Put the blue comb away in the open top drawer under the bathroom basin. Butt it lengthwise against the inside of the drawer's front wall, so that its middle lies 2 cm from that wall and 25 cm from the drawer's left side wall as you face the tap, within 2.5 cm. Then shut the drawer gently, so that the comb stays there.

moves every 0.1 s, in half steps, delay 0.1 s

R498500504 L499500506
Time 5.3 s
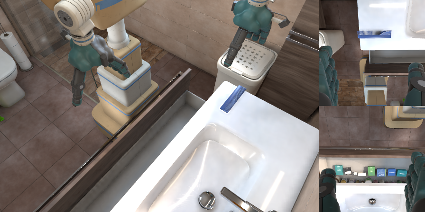C554 R447652385500600501564500577156t500404681i543593684m514593684r486593684l457593684e391535419 L576649425500600500437500422157t500597680i543407683m514407683r486407683l457407683e536609493

R502500503502500496500 L507498507499498498500
R511498502503500491500 L518496512
R521496498507500481500 L535494520496494498500
R533496495510498472500 L554488527494490494500
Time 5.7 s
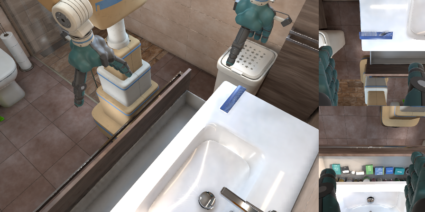C554 R450652385507600504563493577156t500404681i543593684m514593684r486593684l457593684e387537417 L580649426501600499439500421157t500597680i543407683m514407683r486407683l457407683e538608495

R538494492511498466500 L564486532493490493500
R538490489511500466500 L565486534493490493500
R536486486510500465500 L565486536493488493500
R534484482509500463500 L564484539495488492500
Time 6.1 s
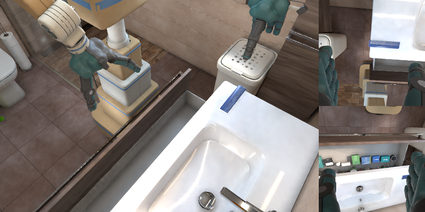C554 R459650382532594513558470576156t500404681i543593684m514593684r486593684l457593684e377546412 L595645433507600494446499416157t500597680i543407683m514407683r486407683l457407683e545608500

R530482480507502464500 L562484540495488492500
R529482479505504463500 L562482540493490490500
R525482476503504465500 L562482543495490492500
R521480474503504465500 L560482544495488492500
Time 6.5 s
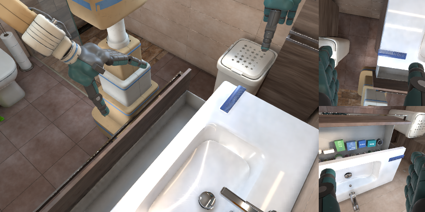C554 R467645376556581516548452573156t500404681i543593684m514593684r486593684l457593684e368557408 L609641441514599491453498412157t500597680i543407683m514407683r486407683l457407683e551607506

R516480473504506469500 L552484540495490492500
R509484477502506474500 L542488535496492493500
R505490485500504481500 L530490528497494495500
R502494492498502487500 L518494520
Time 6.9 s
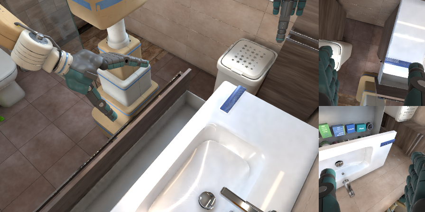C554 R471642370572568515540442571156t500404681i543593684m514593684r486593684l457593684e363564406 L619638448519598488458497409157t500597680i543407683m514407683r486407683l457407683e555606511

R499496498498502494500 L509498513501498497500
R498496504
L498500504
hold
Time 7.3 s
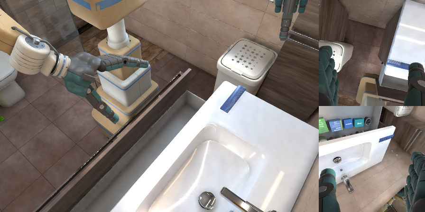C554 R471641369574566515539441571156t500404681i543593684m514593684r486593684l457593684e363564406 L620638449520597489459498409157t500597680i543407683m514407683r486407683l457407683e555606512

hold
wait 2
L499502506
L497502507
hold
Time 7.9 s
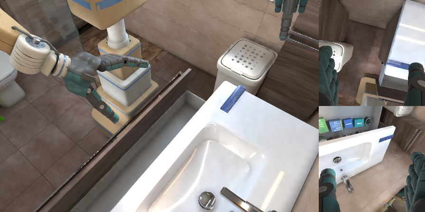C554 R471641369574566514539441571156t500404681i543593684m514593684r486593684l457593684e363565406 L620638449520597489459498409157t500597680i543407683m514407683r486407683l457407683e555607512

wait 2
R494498506
R493500504 L499500506
R492504503
R492506503498502501500
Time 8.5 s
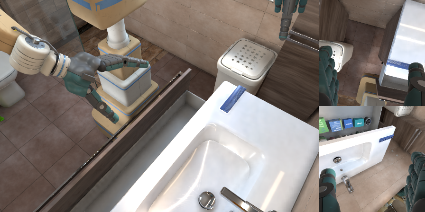C554 R471642368574566514539441571156t500404681i543593684m514593684r486593684l457593684e363564406 L620638449520597489459498409157t500597680i543407683m514407683r486407683l457407683e555607512

R491508501497502502500
R489510498494502502500
R488512496494504502500
R488514496494504502500
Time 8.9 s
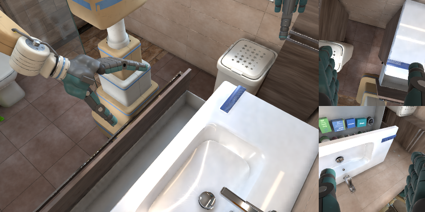C554 R470644367573567511541443572156t500404681i543593684m514593684r486593684l457593684e361568406 L620638449520597489459498409157t500597680i543407683m514407683r486407683l457407683e555607512

R488516493492504503500
R487518492492504503500
R486518490492504503500
R484520487489506502500e493516497
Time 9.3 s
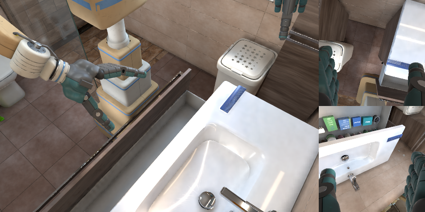C554 R468648364572569506544448573156t500404681i543593684m514593684r486593684l457593684e360569406 L620638449520597489459498409157t500597680i543407683m514407683r486407683l457407683e555607512

R486520485489506502500e484524498
R486520485488506500500e487522499
R487520484488506500500e487520502
R487518484486506500500e489522498
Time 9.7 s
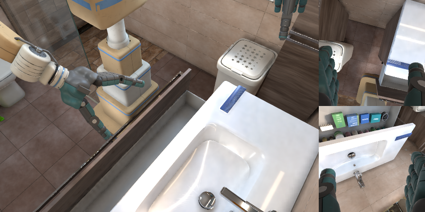C554 R466653359572570497547454575156t500404681i543593684m514593684r486593684l457593684e357574406 L620638449520597489459498409157t500597680i543407683m514407683r486407683l457407683e555607512

R489518483486506500500e486524500
R489516483484506498500e486526500
R491514482483506497500
R493512483482506495500
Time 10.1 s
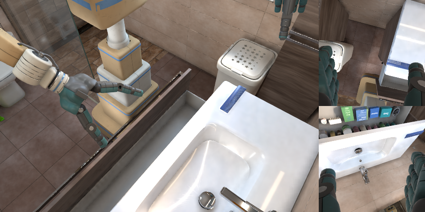C554 R464658354572568486550462578156t500404681i543593684m514593684r486593684l457593684e354580406 L620638449520597489459498409157t500597680i543407683m514407683r486407683l457407683e555607512

R495510484483506492500
R497504485482504490500
R500502486482504490500
R502498489482504488500
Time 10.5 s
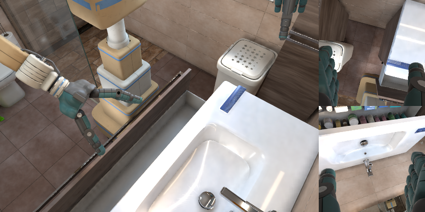C554 R465660349575561475551470581156t500404681i543593684m514593684r486593684l457593684e350588406 L620638449520597489459498409157t500597680i543407683m514407683r486407683l457407683e555607512

R504494492481502486500
R508490497480502484500
R511484502479500483500
R513478506479498478500
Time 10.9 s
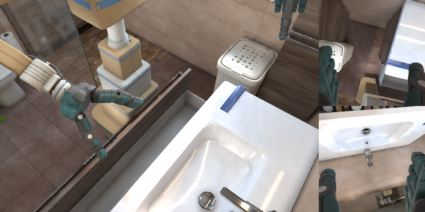C554 R467658346581548466549476584156t500404681i543593684m514593684r486593684l457593684e347596408 L620638449520597489459498409157t500597680i543407683m514407683r486407683l457407683e555607512

R516470506478498474500
R519454507474498467500
R519428504469498456500
R512408500465500444500
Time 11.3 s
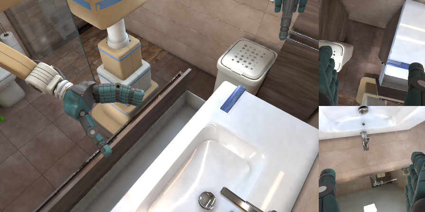C554 R471649347589522461543482588156t500404681i543593684m514593684r486593684l457593684e343609411 L620638449520597489459498409157t500597680i543407683m514407683r486407683l457407683e555607512

R500400500465502439500
R486400504465506439500
R474406512464508438500
R463412524464508438500
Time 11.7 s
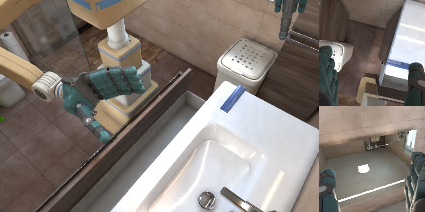C554 R470626346587471460538488592156t500404681i543593684m514593684r486593684l457593684e345631416 L620638449520597489459498409157t500597680i543407683m514407683r486407683l457407683e555607512

R455424537464508438500
R448438548464508438500
R444452561464510438500
R444466563465514439500
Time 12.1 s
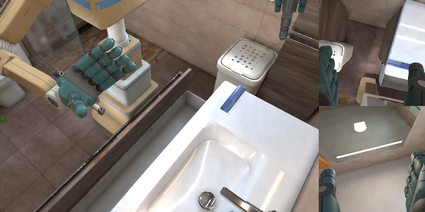C554 R459610355561427470540495592156t500404681i543593684m514593684r486593684l457593684e353652423 L620638449520597489459498409157t500597680i543407683m514407683r486407683l457407683e555607512

R449480546469522442500
R463490510477534443500
R486496471492546448500
R507502445506550455500
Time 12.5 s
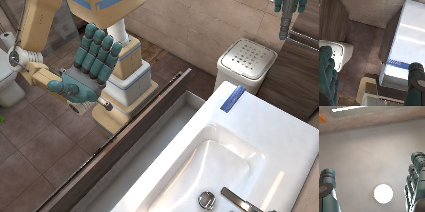C554 R449606360519404479556493583156t500404681i543593684m514593684r486593684l457593684e376670426 L620638449520597489459498409157t500597680i543407683m514407683r486407683l457407683e555607512

R520506439517550460500
R530510447524542463500
R532510465524528456500
R519510492513508439500
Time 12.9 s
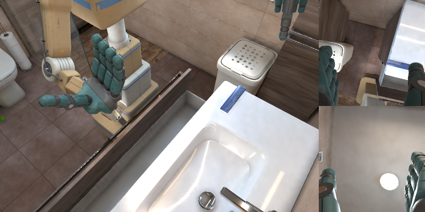C554 R453607348481407467574464557156t500404681i543593684m514593684r486593684l457593684e407674423 L620638449520597489459498409157t500597680i543407683m514407683r486407683l457407683e555607512

R502520518494486422500
R494542528484470417500
R505572516486462421500
R534610494502458422500
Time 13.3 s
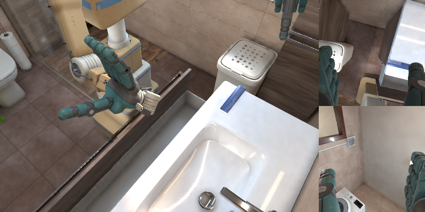C554 R453615351439430464535435568156t500404681i543593684m514593684r486593684l457593684e431671425 L620638449520597489459498409157t500597680i543407683m514407683r486407683l457407683e555607512

R566644480521454426500
R593664484534452432500
R608672501539456436500
R622674525542460436500
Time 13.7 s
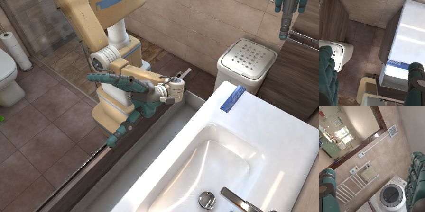C554 R469648347429475434474423558156t500404681i543593684m514593684r486593684l457593684e448670437 L621638449520597489459498409157t500597680i543407683m514407683r486407683l457407683e555607512

R632668552543466438500
R637654573548472442500
R637632585552474452500
R634602584556474468500
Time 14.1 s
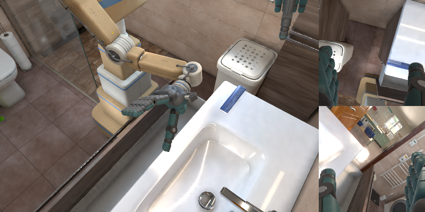C554 R499684359447527420431432522156t500404681i543593684m514593684r486593684l457593684e461667449 L621638449520597489459498409157t500597680i543407683m514407683r486407683l457407683e555607512

R626568575560470489500
R615532558560462508500
R600506542556456520500
R584496536554452524500
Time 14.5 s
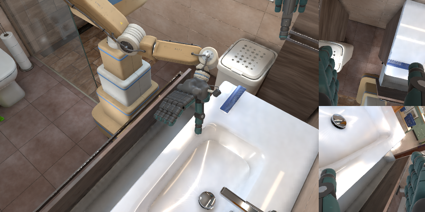C554 R527696373466561428429434478156t500407682i543593684m514593684r486593684l457593684e473655449 L621638450520597489459498409157t500597680i543407683m514407683r486407683l457407683e555607512

R571488535550450525500t500496498
R562482543547448524500
R557472544543448522500
R554466539538450518500
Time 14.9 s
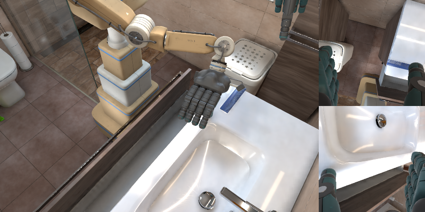C554 R544693382476578443457438434156t500404680i543593684m514593684r486593684l457593684e482642446 L621638450520597489459498409157t500597680i543407683m514407683r486407683l457407683e555608512

R551464538536452515500t500499500
R545462542535454513500t500501500
R539460544534454511500t500501500
R531464544530456509500
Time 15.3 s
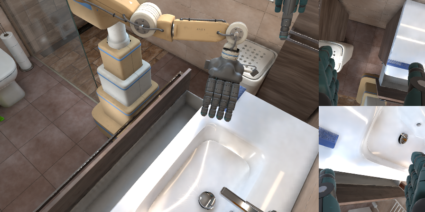C554 R555685392483589458494456410156t500403680i543593684m514593684r486593684l457593684e488628444 L621638449520597489459498409157t500597680i543407683m514407683r486407683l457407683e555607512

R527468542528460506500
R522476541526460507500
R515484538525462505500
R509494535523466502500
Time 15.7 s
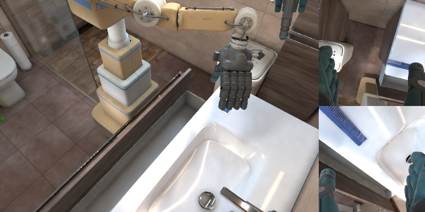C554 R563679401488595472526476406156t500404680i543593684m514593684r486593684l457593684e491618443 L621638449520597489459498409157t500597680i543407683m514407683r486407683l457407683e555607512

R505502530520468501500
R501508528517468501500
R500510526517470501500
R499514524516474499500
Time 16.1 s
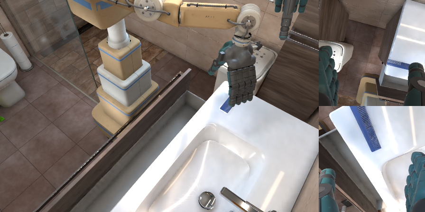C554 R565680408492598484550490414156t500404680i543593684m514593684r486593684l457593684e491615443 L621638450520597489459498409157t500597680i543407683m514407683r486407683l457407683e555607512

R497512521513476498500
R494516520513478498500
R498514518512480497500
R497510517511484498500
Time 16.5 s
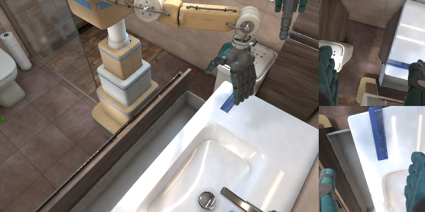C554 R567684412495600493565498424156t500404680i543593684m514593684r486593684l457593684e491615442 L621638450520597489459498409157t500597680i543407683m514407683r486407683l457407683e555607512

R494510516508484497500
R494508513508486497500
R492512513506488498500
R492504510505492497500
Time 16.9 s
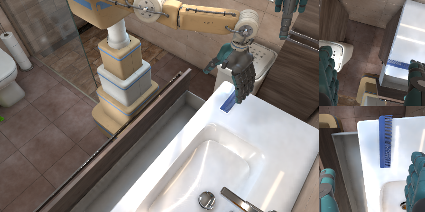C554 R567686415496600499573502432156t500404680i543593684m514593684r486593684l457593684e491614442 L621638449520597489459498409157t500597680i543407683m514407683r486407683l457407683e555607512

R489508509503494498500
R492504505503494498500
hold
R492500503
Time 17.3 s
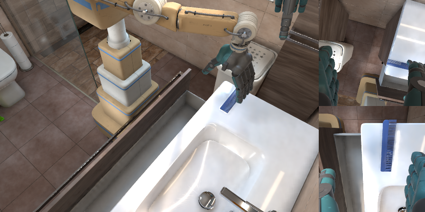C554 R568687416498600502577503436156t500404680i543593684m514593684r486593684l457593684e490618442 L621638449520597489459498409157t500597680i543407683m514407683r486407683l457407683e555607512

hold
hold
hold
hold
R491510504e506490501 L496510501e499504496
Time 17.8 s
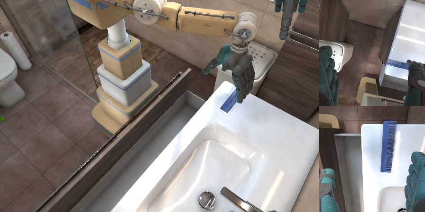C554 R568687416498600502577503436156t500404680i543593684m514593684r486593684l457593684e490618442 L621638450520597489459498409157t500597680i543407683m514407683r486407683l457407683e555607512

R491526504e506502501 L496526501e499520496
R492540503e507512503 L497542502e499532498
R492540503500500500500e504524499 L497542502e501532497
R492538503e502534499 L496540501e501534497
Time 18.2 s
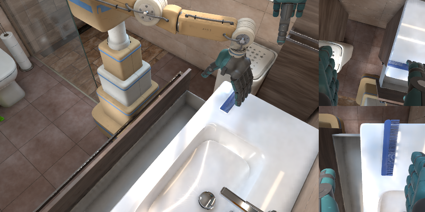C554 R568695417497600502577504436156t500404680i543593684m514593684r486593684l457593684e491621442 L621645449520597489459498409157t500597680i543407683m514407683r486407683l457407683e555615512

R492538503e501542497 L494538502e501534497
R491538501e501544497 L495538503e501534497
R492540503e501544497 L497540502e501534497
R491538504e499548498 L496538501e501532497
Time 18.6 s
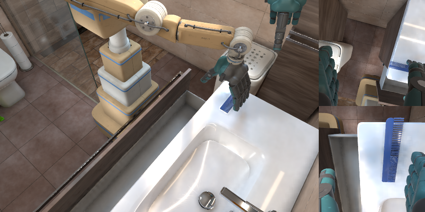C554 R568704416497600502577503436156t500404680i543593684m514593684r486593684l457593684e491632442 L621654450520597489459498409157t500597680i543407683m514407683r486407683l457407683e556624512

R492526503e498546497 L496526501e501524494
Re499520498
R491500501
hold
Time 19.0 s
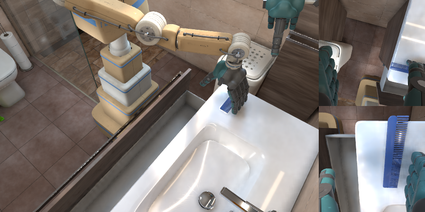C554 R568706416498600502577503436156t500404680i543593684m514593684r486593684l457593684e490640441 L621657449520597489459498409157t500597680i543407683m514407683r486407683l457407683e556628512

hold
hold
hold
R492504503
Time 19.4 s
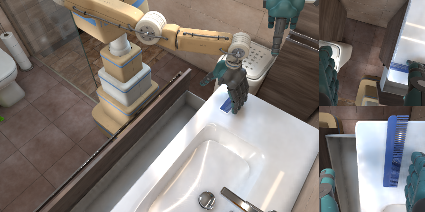C554 R567707417497600502577503436156t500404680i543593684m514593684r486593684l457593684e490639441 L621657450520597489459498409157t500597680i543407683m514407683r486407683l457407683e556628512

R492508503
R492510503
R492510503
R492510503
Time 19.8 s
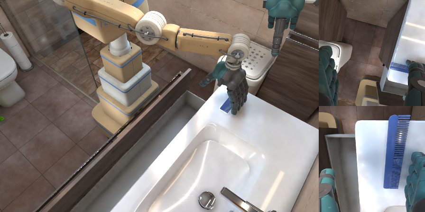C554 R567709417497600502577503436156t500404680i543593684m514593684r486593684l457593684e490640442 L621657450520597489459498409157t500597680i543407683m514407683r486407683l457407683e556628512

R492510503
R492510503
R492510503
R492498503
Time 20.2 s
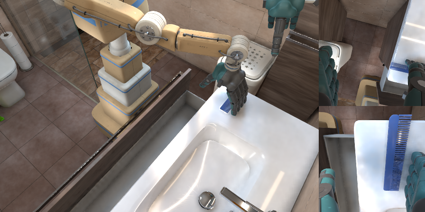C554 R568710417498600501577502436156t500404680i543593684m514593684r486593684l457593684e490640442 L620657450520597489459498409157t500597680i543407683m514407683r486407683l457407683e556628512

hold
R489500502
hold
hold
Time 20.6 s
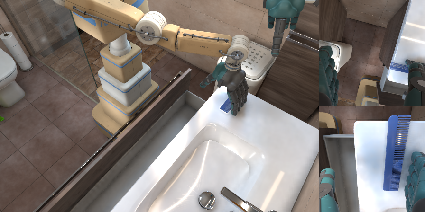C554 R568710417498600502577503436156t500404680i543593684m514593684r486593684l457593684e490640442 L621657449520597489459498409157t500597680i543407683m514407683r486407683l457407683e556628512

hold
Rt500506500i500494500m500494500r500494500l500494500
Rt500512500i500489500m500489500r500489500l500489500
Rt500512500i500488500m500488500r500488500l500488500
Rt500511500i500489500m500489500r500489500l500489500
Rt500511500i500489500m500489500r500489500l500489500
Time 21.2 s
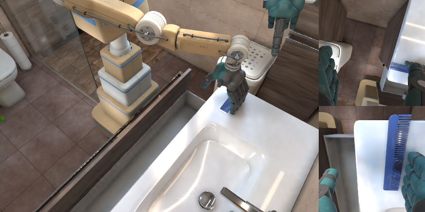C554 R567710417498600502577503436142t500415681i543582684m514582684r486582684l457582684e490640442 L621657449520597489459498409157t500597680i543407683m514407683r486407683l457407683e556628512

Rt500511500i500489500m500489500r500489500l500489500
Rt500510500i500489500m500489500r500489500l500489500
Rt500510500i500489500m500489500r500489500l500489500
Rt500510500i500489500m500489500r500489500l500489500
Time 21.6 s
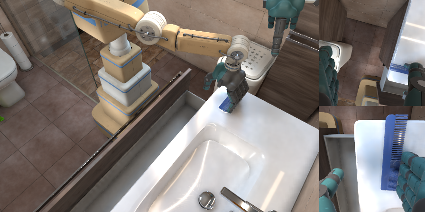C554 R567710417497600502577503436117t500426681i543569684m514569684r486569684l457569684e490640442 L621657450520597489459498409157t500597680i543407683m514407683r486407683l457407683e556628512

Rt500510500i500489500m500489500r500489500l500489500
Rt500510500i500489500m500489500r500489500l500489500
Rt500510500i500488500m500488500r500488500l500488500
Rt500510500i500488500m500488500r500488500l500488500
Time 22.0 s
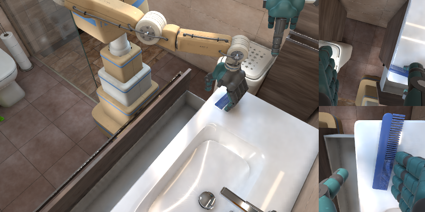C554 R567710417498600502577503436094t500436681i543556684m514556684r486556684l457556684e490640442 L621657450520597489459498409157t500597680i543407683m514407683r486407683l457407683e556628512

Rt500510500i500488500m500488500r500488500l500488500
Rt500510500i500488500m500488500r500488500l500488500
Rt500511500i500488500m500488500r500488500l500488500
Rt500511500i500488500m500488500r500488500l500488500
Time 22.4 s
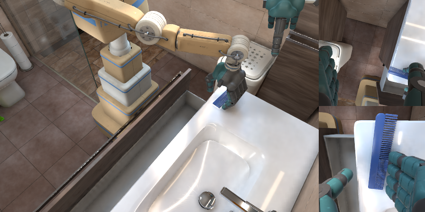C554 R568710417498600502577503436069t500447681i543542684m514542684r486542684l457542684e490640442 L621657450520597489459498409157t500597680i543407683m514407683r486407683l457407683e556628512

Rt500512500i500494500m500494500r500494500l500494500
Rt500512500i500495500m500495500r500495500l500495500
Rt500504500i500499500m500499500r500499500l500499500
Rt500506498i500495499m500495499r500495499l500495499
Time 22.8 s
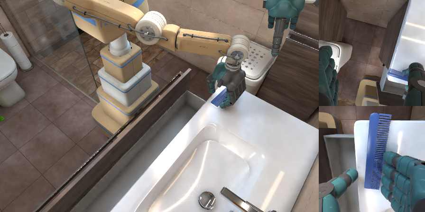C554 R567710417498600502577503436049t500458681i543533684m514533684r486533684l457533684e490640442 L621657450520597489459498409157t500597680i543407683m514407683r486407683l457407683e556628512

Rt500514496i500492498m500492498r500492498l500492498
Rt500520494i500490498m500490498r500490498l500490498
Rt500516496i500494499m500494499r500494499l500494499
Rt500497502i500505501m500505501r500505501l500505501
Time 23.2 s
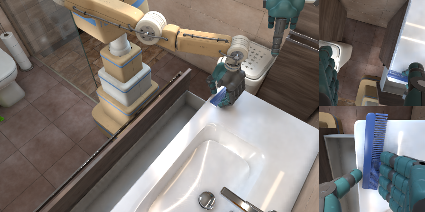C554 R567710417497600502577503436028t500471678i543525682m514525682r486525682l457525682e490640442 L621657449520597489459498409157t500597680i543407683m514407683r486407683l457407683e556628512

hold
R492500503
Ri500503501
hold
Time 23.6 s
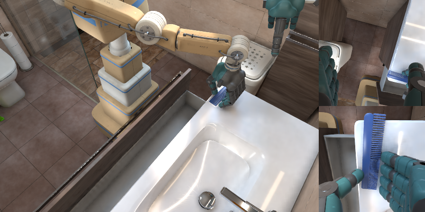C554 R567710417497600502577503436037t500467680i543530683m514530683r486530683l457530683e490640442 L621657450520597489459498409157t500597680i543407683m514407683r486407683l457407683e556628512

hold
hold
Ri500502500m500502500
hold
Ri500502501m500502501
hold
Rr500501501
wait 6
R496504498499500498500t500505500i500495500m500495500r500495500l500495500
R501504494497500495500
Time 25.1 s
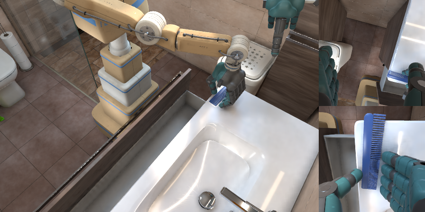C554 R568710416498600502577502436038t500466680i543530684m514530684r486530684l457530684e490640442 L621657450520597489459498409157t500597680i543407683m514407683r486407683l457407683e556628512

Rt500505500i500495500m500495500r500495500l500495500
Rt500505500i500495500m500495500r500495500l500495500
Rt500505500i500495500m500495500r500495500l500495500
Rt500505500i500495500m500495500r500495500l500495500
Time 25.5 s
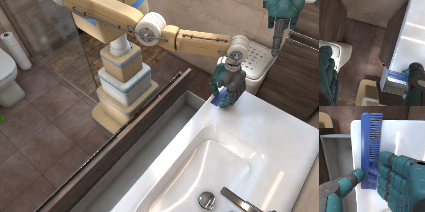C554 R568710416500600500577500436026t500472680i543523683m514523683r486523683l457523683e490641442 L621657449520597489459498409157t500597680i543407683m514407683r486407683l457407683e556628512

Rt500505500i500495500m500495500r500495500l500495500
Rt500505500i500495500m500495500r500495500l500495500
Rt500505500i500495500m500495500r500495500l500495500
Rt500505500i500495500m500495500r500495500l500495500
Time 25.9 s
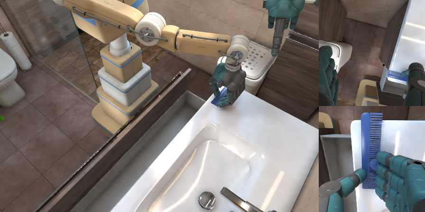C554 R569710416500600500577500436016t500476680i543518684m514518684r486518684l457518684e490641442 L621657450520597489459498409157t500597680i543407683m514407683r486407683l457407683e556628512

R492504503t500505500i500495500m500495500r500495500l500495500
Rt500499500i500495500m500495500r500495500l500495500
Ri500495500m500495500r500495500l500495500
Ri500500499m500494500r500494500l500494500
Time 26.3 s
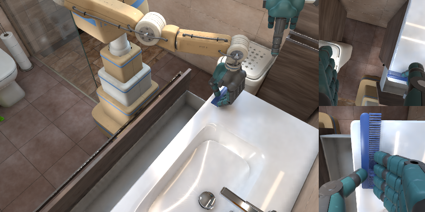C554 R569709416500600500577500436012t500476681i543513684m514513684r486513684l457513684e490641442 L621657450520597489459498409157t500597680i543407683m514407683r486407683l457407683e556628512

Ri500501500m500494500r500494500l500494500
R492498503499498498500t500505498i500499499m500499499r500499499l500499499
R491486501497498495500t500510497i500498499m500498499r500498499l500498499
R486472497493500490500t500514496i500496498m500496498r500496498l500496498
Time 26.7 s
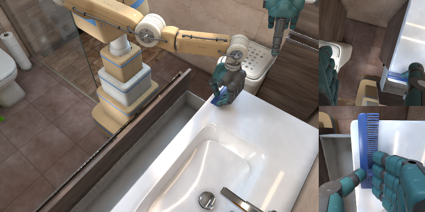C554 R568708415502600499577498437012t500475681i543512684m514512684r486512684l457512684e488646442 L621658449520597489459498409157t500597680i543407683m514407683r486407683l457407683e556628512

R480464494491500489500t500514496
R461476488490500488500
R442494481490500488500
R426510475490500488500t500513495
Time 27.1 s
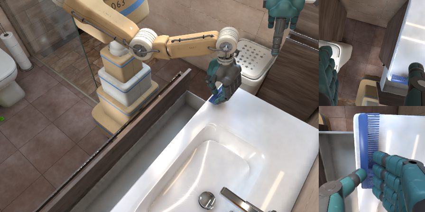C554 R561703412512599491576485437012t500475681i543512684m514512684r486512684l457512684e479666443 L621657450520597489459498409157t500597680i543407683m514407683r486407683l457407683e556628512

R419512472488500489500
R414512471488500489500
R414512471488500489500
R415516470488500489500
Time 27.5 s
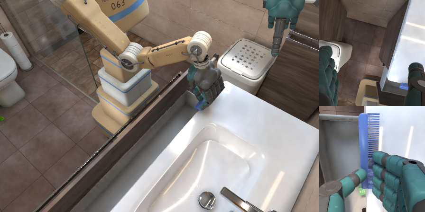C554 R543705406522596482574472439012t500475681i543512684m514512684r486512684l457512684e464684447 L620657450520597489459498409157t500597680i543407683m514407683r486407683l457407683e556628512

R418522470491500489500
R421532471492500491500
R424548471
R431562476
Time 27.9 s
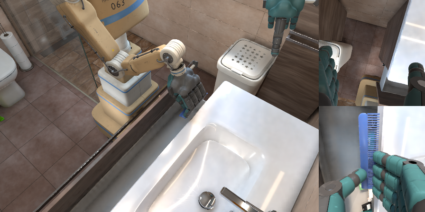C554 R526712399529593477572463441012t500475681i543512684m514512684r486512684l457512684e447696449 L620657449520597489459498409157t500597680i543407683m514407683r486407683l457407683e556628512

R444576480503500505500
R451586484507500510500
R458588487508500512500
R461590488510500512500
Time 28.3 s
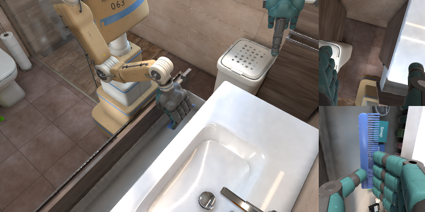C554 R515730395524595481574470440012t500475681i543512684m514512684r486512684l457512684e435701448 L620657449520597489459498409157t500597680i543407683m514407683r486407683l457407683e556628512

R466592489510500512500
R471594493512500514500
R478596495514500517500
R483594497514500517500
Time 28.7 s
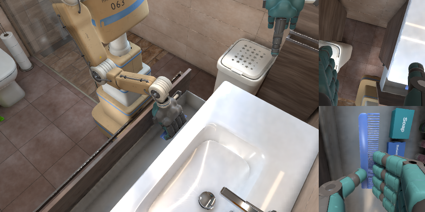C554 R509751393512599491577485438012t500475681i543512684m514512684r486512684l457512684e433701444 L620657449520597489459498409157t500597680i543407683m514407683r486407683l457407683e556628512

R487594499514500517500
R489592498512500514500
R493582500507500510500
R495566503503500505500
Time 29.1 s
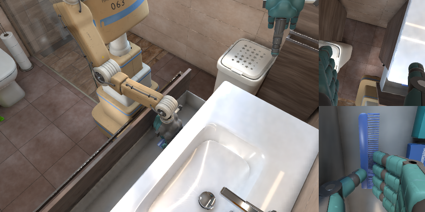C554 R506772393500600500578500437012t500475681i543512684m514512684r486512684l457512684e439697440 L620657449520597489459498409157t500597680i543407683m514407683r486407683l457407683e556628512

R498542504
R497522502
R498510501499500498500
hold
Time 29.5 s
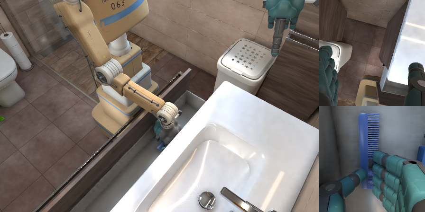C554 R506778393499600501578501437012t500475681i543512684m514512684r486512684l457512684e440696440 L620657449520597489459498409157t500597680i543407683m514407683r486407683l457407683e556628512

hold
hold
R498500504
R498504504
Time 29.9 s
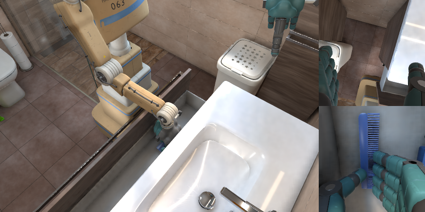C554 R506778393500600500578500437012t500475681i543512684m514512684r486512684l457512684e440696440 L620657449520597489459498409157t500597680i543407683m514407683r486407683l457407683e556628512

R497508502
R495510503
R495508503
R498510504
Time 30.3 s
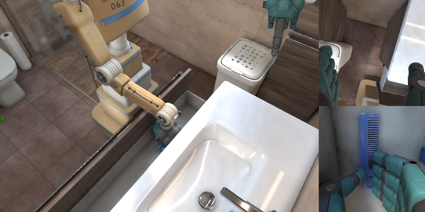C554 R506780394500600500578500437012t500475681i543512684m514512684r486512684l457512684e440697440 L620657449520597489459498409157t500597680i543407683m514407683r486407683l457407683e556628512

R499510503
R498500501
hold
hold
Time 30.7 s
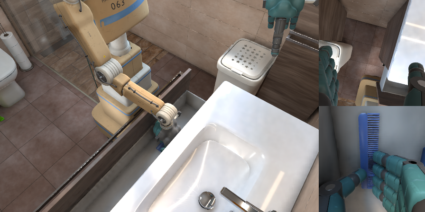C554 R506780394500600500578500437012t500475681i543512684m514512684r486512684l457512684e440697440 L620657449520597489459498409157t500597680i543407683m514407683r486407683l457407683e556628512

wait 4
Rt500512496i500497498m500497498r500497498l500497498
Rt500507498i500503499m500503499r500503499l500503499
Rt500501499i500508499m500508499r500508499l500508499
Rt500499500i500509500m500509500r500509500l500509500
Rt500497500
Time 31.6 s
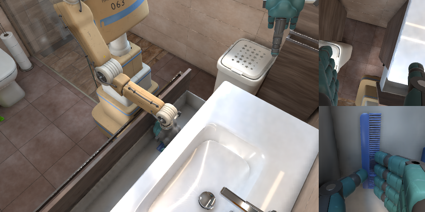C554 R506780394500600500578500437016t500477680i543519683m514519683r486519683l457519683e440697440 L620657449520597489459498409157t500597680i543407683m514407683r486407683l457407683e556628512

hold
R498494501i500501500m500501500r500501500l500501500
R499486503
R508484502498500497500
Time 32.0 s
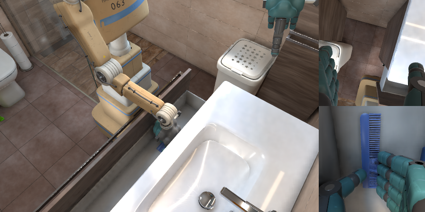C554 R506779394500600500578500437022t500475680i543522684m514522684r486522684l457522684e439697440 L620657449520597489459498409157t500597680i543407683m514407683r486407683l457407683e556628512

R521488503496500493500
R537494502492502491500
R552496502490500488500
R552500502490500488500
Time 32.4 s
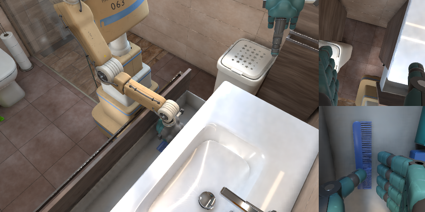C554 R514777394506600495577492437022t500474680i543522683m514522683r486522683l457522683e442697442 L620657449520597489459498409157t500597680i543407683m514407683r486407683l457407683e556628512

R544506502491500489500
R528510503495500492500
R511514502497500495500
R498512501
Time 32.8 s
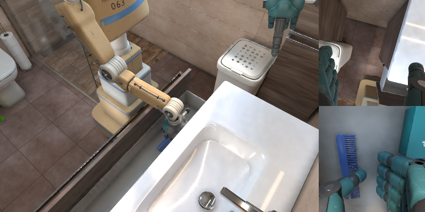C554 R521779394512599491576485437022t500474680i543522683m514522683r486522683l457522683e445696444 L620657449520597489459498409157t500597680i543407683m514407683r486407683l457407683e556628512

hold
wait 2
R498502501
Rt500497500i500504500m500504500r500504500l500504500
R495498503501500502500t500491500i500509500m500509500r500509500l500509500
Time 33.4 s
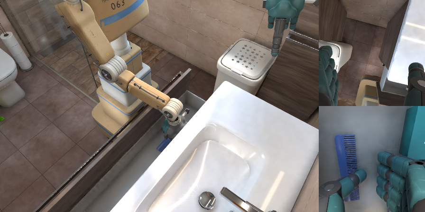C554 R520780394512599490576484437022t500474680i543522683m514522683r486522683l457522683e444696444 L620657449520597489459498409157t500597680i543407683m514407683r486407683l457407683e556628512

R493498507502500503500t500483500i500514500m500514500r500514500l500514500
R491498508503500505500t500480500i500517500m500517500r500517500l500517500
R491500508503500505500t500481500i500517500m500517500r500517500l500517500
R492500505504500502500t500487500
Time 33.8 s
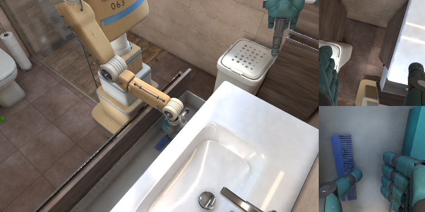C554 R519779395509599492577488437053t500460680i543538684m514538684r486538684l457538684e445696444 L620657449520597489459498409157t500597680i543407683m514407683r486407683l457407683e556628512

R490500507505500504500
R490500507503500505500
R491502508502500503500
R491504508502500503500t500499500
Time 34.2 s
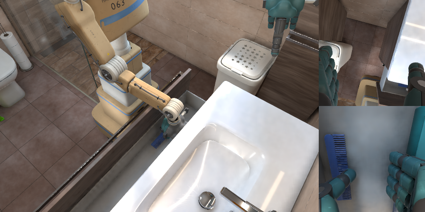C554 R517780396507600495577492437071t500450680i543547684m514547684r486547684l457547684e445696443 L620657449520597489459498409157t500597680i543407683m514407683r486407683l457407683e556628512

R491504508503500505500
R493502507505500504500
R493502507505500504500
R490502507502500503500
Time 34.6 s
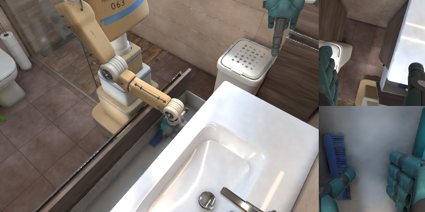C554 R516780398504600498577496437071t500450680i543547684m514547684r486547684l457547684e446695443 L620657449520597489459498409157t500597680i543407683m514407683r486407683l457407683e556628512

R490502507502500503500
R490502507
R492502505
R498500501t500498500
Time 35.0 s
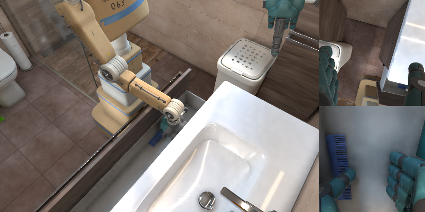C554 R515780399502600499577498437069t500452680i543547684m514547684r486547684l457547684e445695443 L620657449520597489459498409157t500597680i543407683m514407683r486407683l457407683e556628512

R502502499t500496500
hold
R498500501t500498500
hold
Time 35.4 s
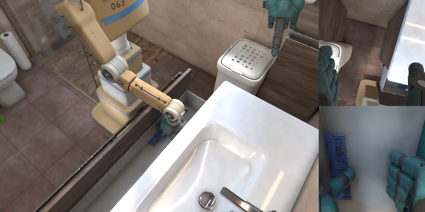C554 R515781399502600499577498437071t500450680i543547684m514547684r486547684l457547684e446695442 L620657449520597489459498409157t500597680i543407683m514407683r486407683l457407683e556628512

hold
R498486501t500503500i500497500m500497500r500497500l500497500
R500468500t500509500i500491500m500491500r500491500l500491500
R502450496t500512500i500488500m500488500r500488500l500488500
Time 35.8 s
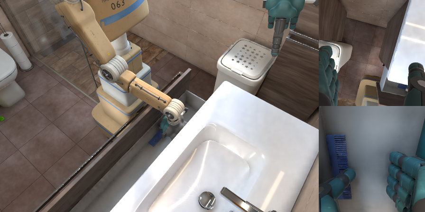C554 R515778399502600499577498437069t500451680i543546684m514546684r486546684l457546684e445695443 L620657449520597489459498409157t500597680i543407683m514407683r486407683l457407683e556628512

R500438493503500498500t500512500i500488500m500488500r500488500l500488500
R491422489510500493500t500512500i500488500m500488500r500488500l500488500
R481408486516500487500t500512500i500488500m500488500r500488500l500488500
R476402485521500484500t500512500i500488500m500488500r500488500l500488500
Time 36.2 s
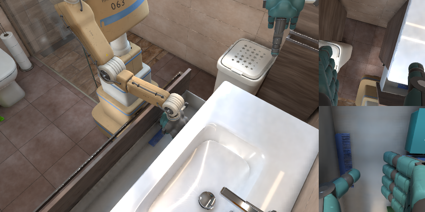C554 R514763397506600503577498436042t500463680i543531684m514531684r486531684l457531684e439696439 L621657449520597489459498409157t500597680i543407683m514407683r486407683l457407683e556628512

R475402483522500483500t500512500i500488500m500488500r500488500l500488500
R472402483522500483500t500511500i500494500m500494500r500494500l500494500
R466406484520498482500t500505500i500496500m500496500r500496500l500496500
R455408486516498480500t500505500
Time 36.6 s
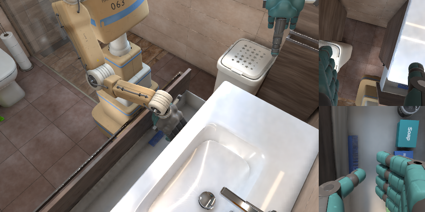C554 R508741394519597517577496436018t500475680i543519684m514519684r486519684l457519684e427694427 L620657449520597489459498409157t500597680i543407683m514407683r486407683l457407683e556628512

R444412491512500478500t500502499i500498499m500498499r500498499l500498499
R433420496508500476500t500502500i500499500m500499500r500499500l500499500
R425430502503500476500t500502500i500499500m500499500r500499500l500499500
R418442513498502482500t500505498i500497499m500497499r500497499l500497499
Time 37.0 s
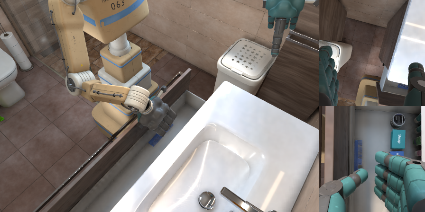C554 R496723392535591523576487436014t500478680i543517683m514517683r486517683l457517683e402690417 L620657449520597489459498409157t500597680i543407683m514407683r486407683l457407683e556628512

R413454528492502488500t500501500i500499500m500499500r500499500l500499500
R412470544485504495500i500501500m500501500r500501500l500501500
R410484552481506500500
R408496553481506503500
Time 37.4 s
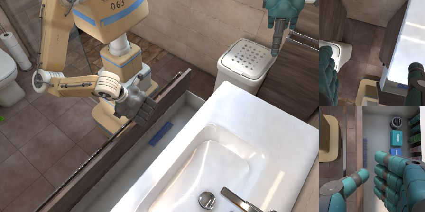C554 R477714399542590512573475436011t500480680i543517683m514517683r486517683l457517683e373681417 L620657449520597489459498409157t500597680i543407683m514407683r486407683l457407683e556628512

R408508546476506504500
R416530529472506501500
R426554508470506498500
R441572486468506495500
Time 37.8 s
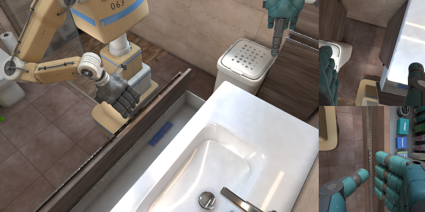C554 R458718406541591492570463439013t500479680i543518683m514518683r486518683l457518683e349674429 L620657449520597489459498409157t500597680i543407683m514407683r486407683l457407683e556628512

R450582471468506495500
R455584465470506494500
R461578466471506493500
R470560477478506495500
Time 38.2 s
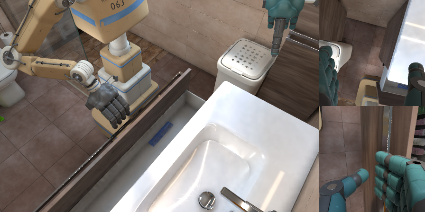C554 R448734399544585470565447446013t500479680i543518683m514518683r486518683l457518683e342681454 L620657449520597489459498409157t500597680i543407683m514407683r486407683l457407683e556627512

R481538486486506497500
R491518494492504498500
hold
hold
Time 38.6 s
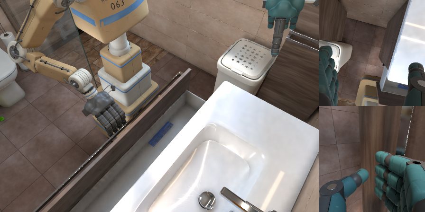C554 R444741396545580461562440449013t500479680i543518683m514518683r486518683l457518683e342684462 L620657449520597489459498409157t500597680i543407683m514407683r486407683l457407683e556627512

hold
hold
hold
R501502502
hold
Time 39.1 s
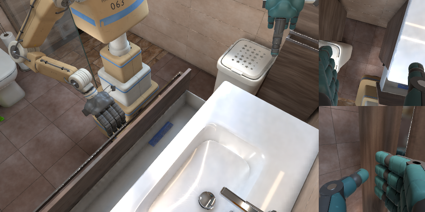C554 R444741396545580461562440449013t500479680i543518683m514518683r486518683l457518683e343684462 L620657449520597489459498409157t500597680i543407683m514407683r486407683l457407683e556628512

hold
hold
R505500497
R512500492
R515500490
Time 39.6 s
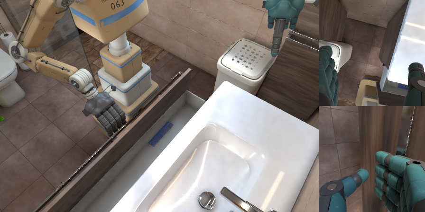C554 R445741395545580461562440449013t500479680i543518683m514518683r486518683l457518683e344686461 L620657449520597489459498409157t500597680i543407683m514407683r486407683l457407683e556628512

R513500491
R513500491
R512500490
R519500485
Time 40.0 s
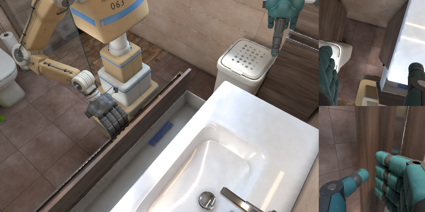C554 R448741393545580461562440449012t500479680i543517683m514517683r486517683l457517683e347688459 L620657449520597489459498409157t500597680i543407683m514407683r486407683l457407683e556628512

R524500482
R531500477
R535500472
R541500468i500501501m500501501
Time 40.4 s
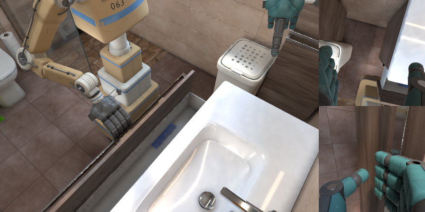C554 R453741388545580461562440449012t500479680i543517683m514517683r486517683l457517683e353691455 L620657449520597489459498409157t500597680i543407683m514407683r486407683l457407683e556628512

R546500465r500501501
R546500465
R543500467
R540500469500500500500
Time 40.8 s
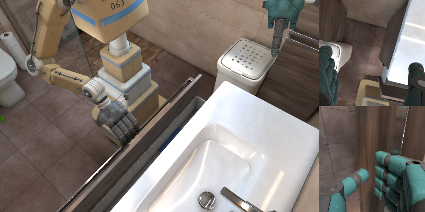C554 R463741381545580461562440449012t500479680i543517683m514517684r486517684l457517683e364696449 L620657449520597489459498409157t500597680i543407683m514407683r486407683l457407683e556628512

R540500469
R540500469
R541500468
R543500467
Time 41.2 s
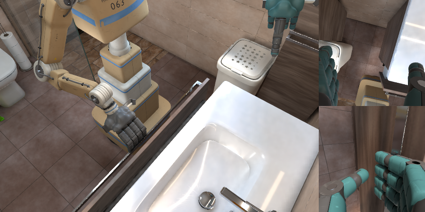C554 R471741374545580461562440449012t500479680i543517683m514517683r486517683l457517683e374698443 L620657449520597489459498409157t500597680i543407683m514407683r486407683l457407683e556628512

R545500466
R543500467
R538500470r500501500
R533500474
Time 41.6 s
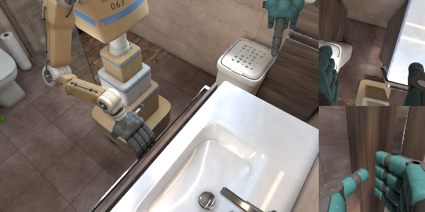C554 R481741366545580461562440449012t500479680i543517684m514517684r486517684l457517684e384700438 L620657449520597489459498409157t500597680i543407683m514407683r486407683l457407683e556628512

R529500479i500501501
R524500482
R519500485
R516500487
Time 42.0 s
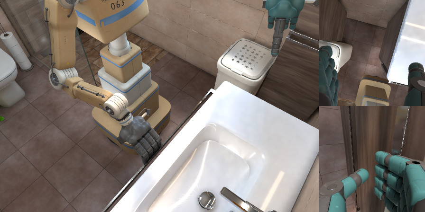C554 R487742361545580461563441449012t500479680i543517684m514517684r486517684l457517684e391699434 L620657449520597489459498409157t500597680i543407683m514407683r486407683l457407683e556628512

R513500491
R508500495i500501500
R505500497
Ri500500499
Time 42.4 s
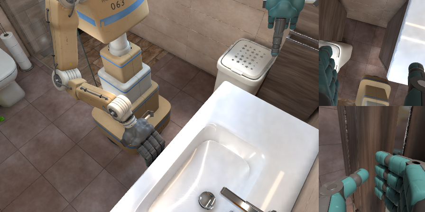C554 R489742359545580461562441449013t500479680i543518684m514518684r486518684l457518684e394699433 L620657449520597489459498409157t500597680i543407683m514407683r486407683l457407683e556628512

Ri500499500
hold
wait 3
R497500502
hold
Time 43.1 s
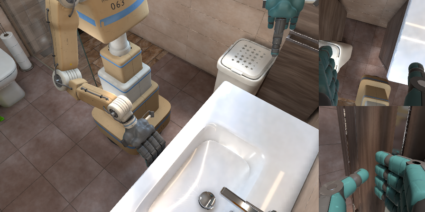C554 R490741359545580461562440449013t500479680i543518684m514518684r486518684l457518684e394699433 L620657449520597489459498409157t500597680i543407683m514407683r486407683l457407683e556628512

hold
hold
R487500513t500494500i500506500m500506500r500506500l500506500
R472500526t500488500i500511500m500511500r500511500l500511500
R451500539t500484500i500516500m500516500r500516500l500516500
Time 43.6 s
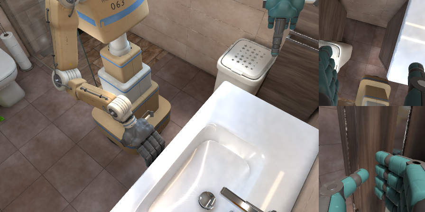C554 R488741361545580461562440449018t500477680i543521684m514521684r486521684l457521684e390700435 L620657449520597489459498409157t500597680i543407683m514407683r486407683l457407683e556628512

R441500548t500485500i500514500m500514500r500514500l500514500
R438502551
R444502546
R458502535
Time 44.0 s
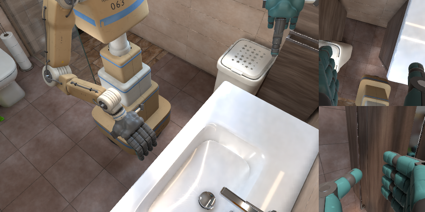C554 R475741371545580461562440450047t500463680i543536684m514536684r486536684l457536684e375699443 L620657449520597489459498409157t500597680i543407683m514407683r486407683l457407683e556628512

R472502523
R486502512
R496500505
hold
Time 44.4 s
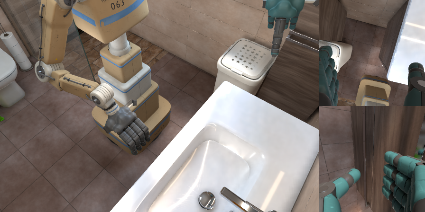C554 R470741375545580461562440450050t500461680i543536684m514536684r486536684l457536684e371698445 L620657449520597489459498409157t500597680i543407683m514407683r486407683l457407683e556628512

hold
hold
hold
hold
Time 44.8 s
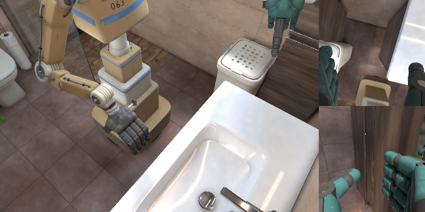C554 R470741375545580461562440449050t500461680i543537684m514537684r486537684l457537684e371698445 L620657449520597489459498409157t500597680i543407683m514407683r486407683l457407683e556628512

hold
hold
hold
hold
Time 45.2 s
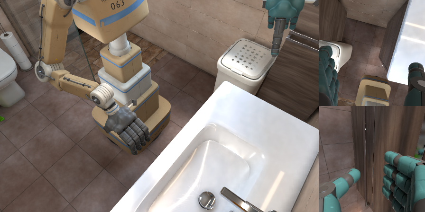C554 R470741375545580461562440449050t500461680i543537684m514537684r486537684l457537684e371698445 L620657449520597489459498409157t500597680i543407683m514407683r486407683l457407683e556628512

done
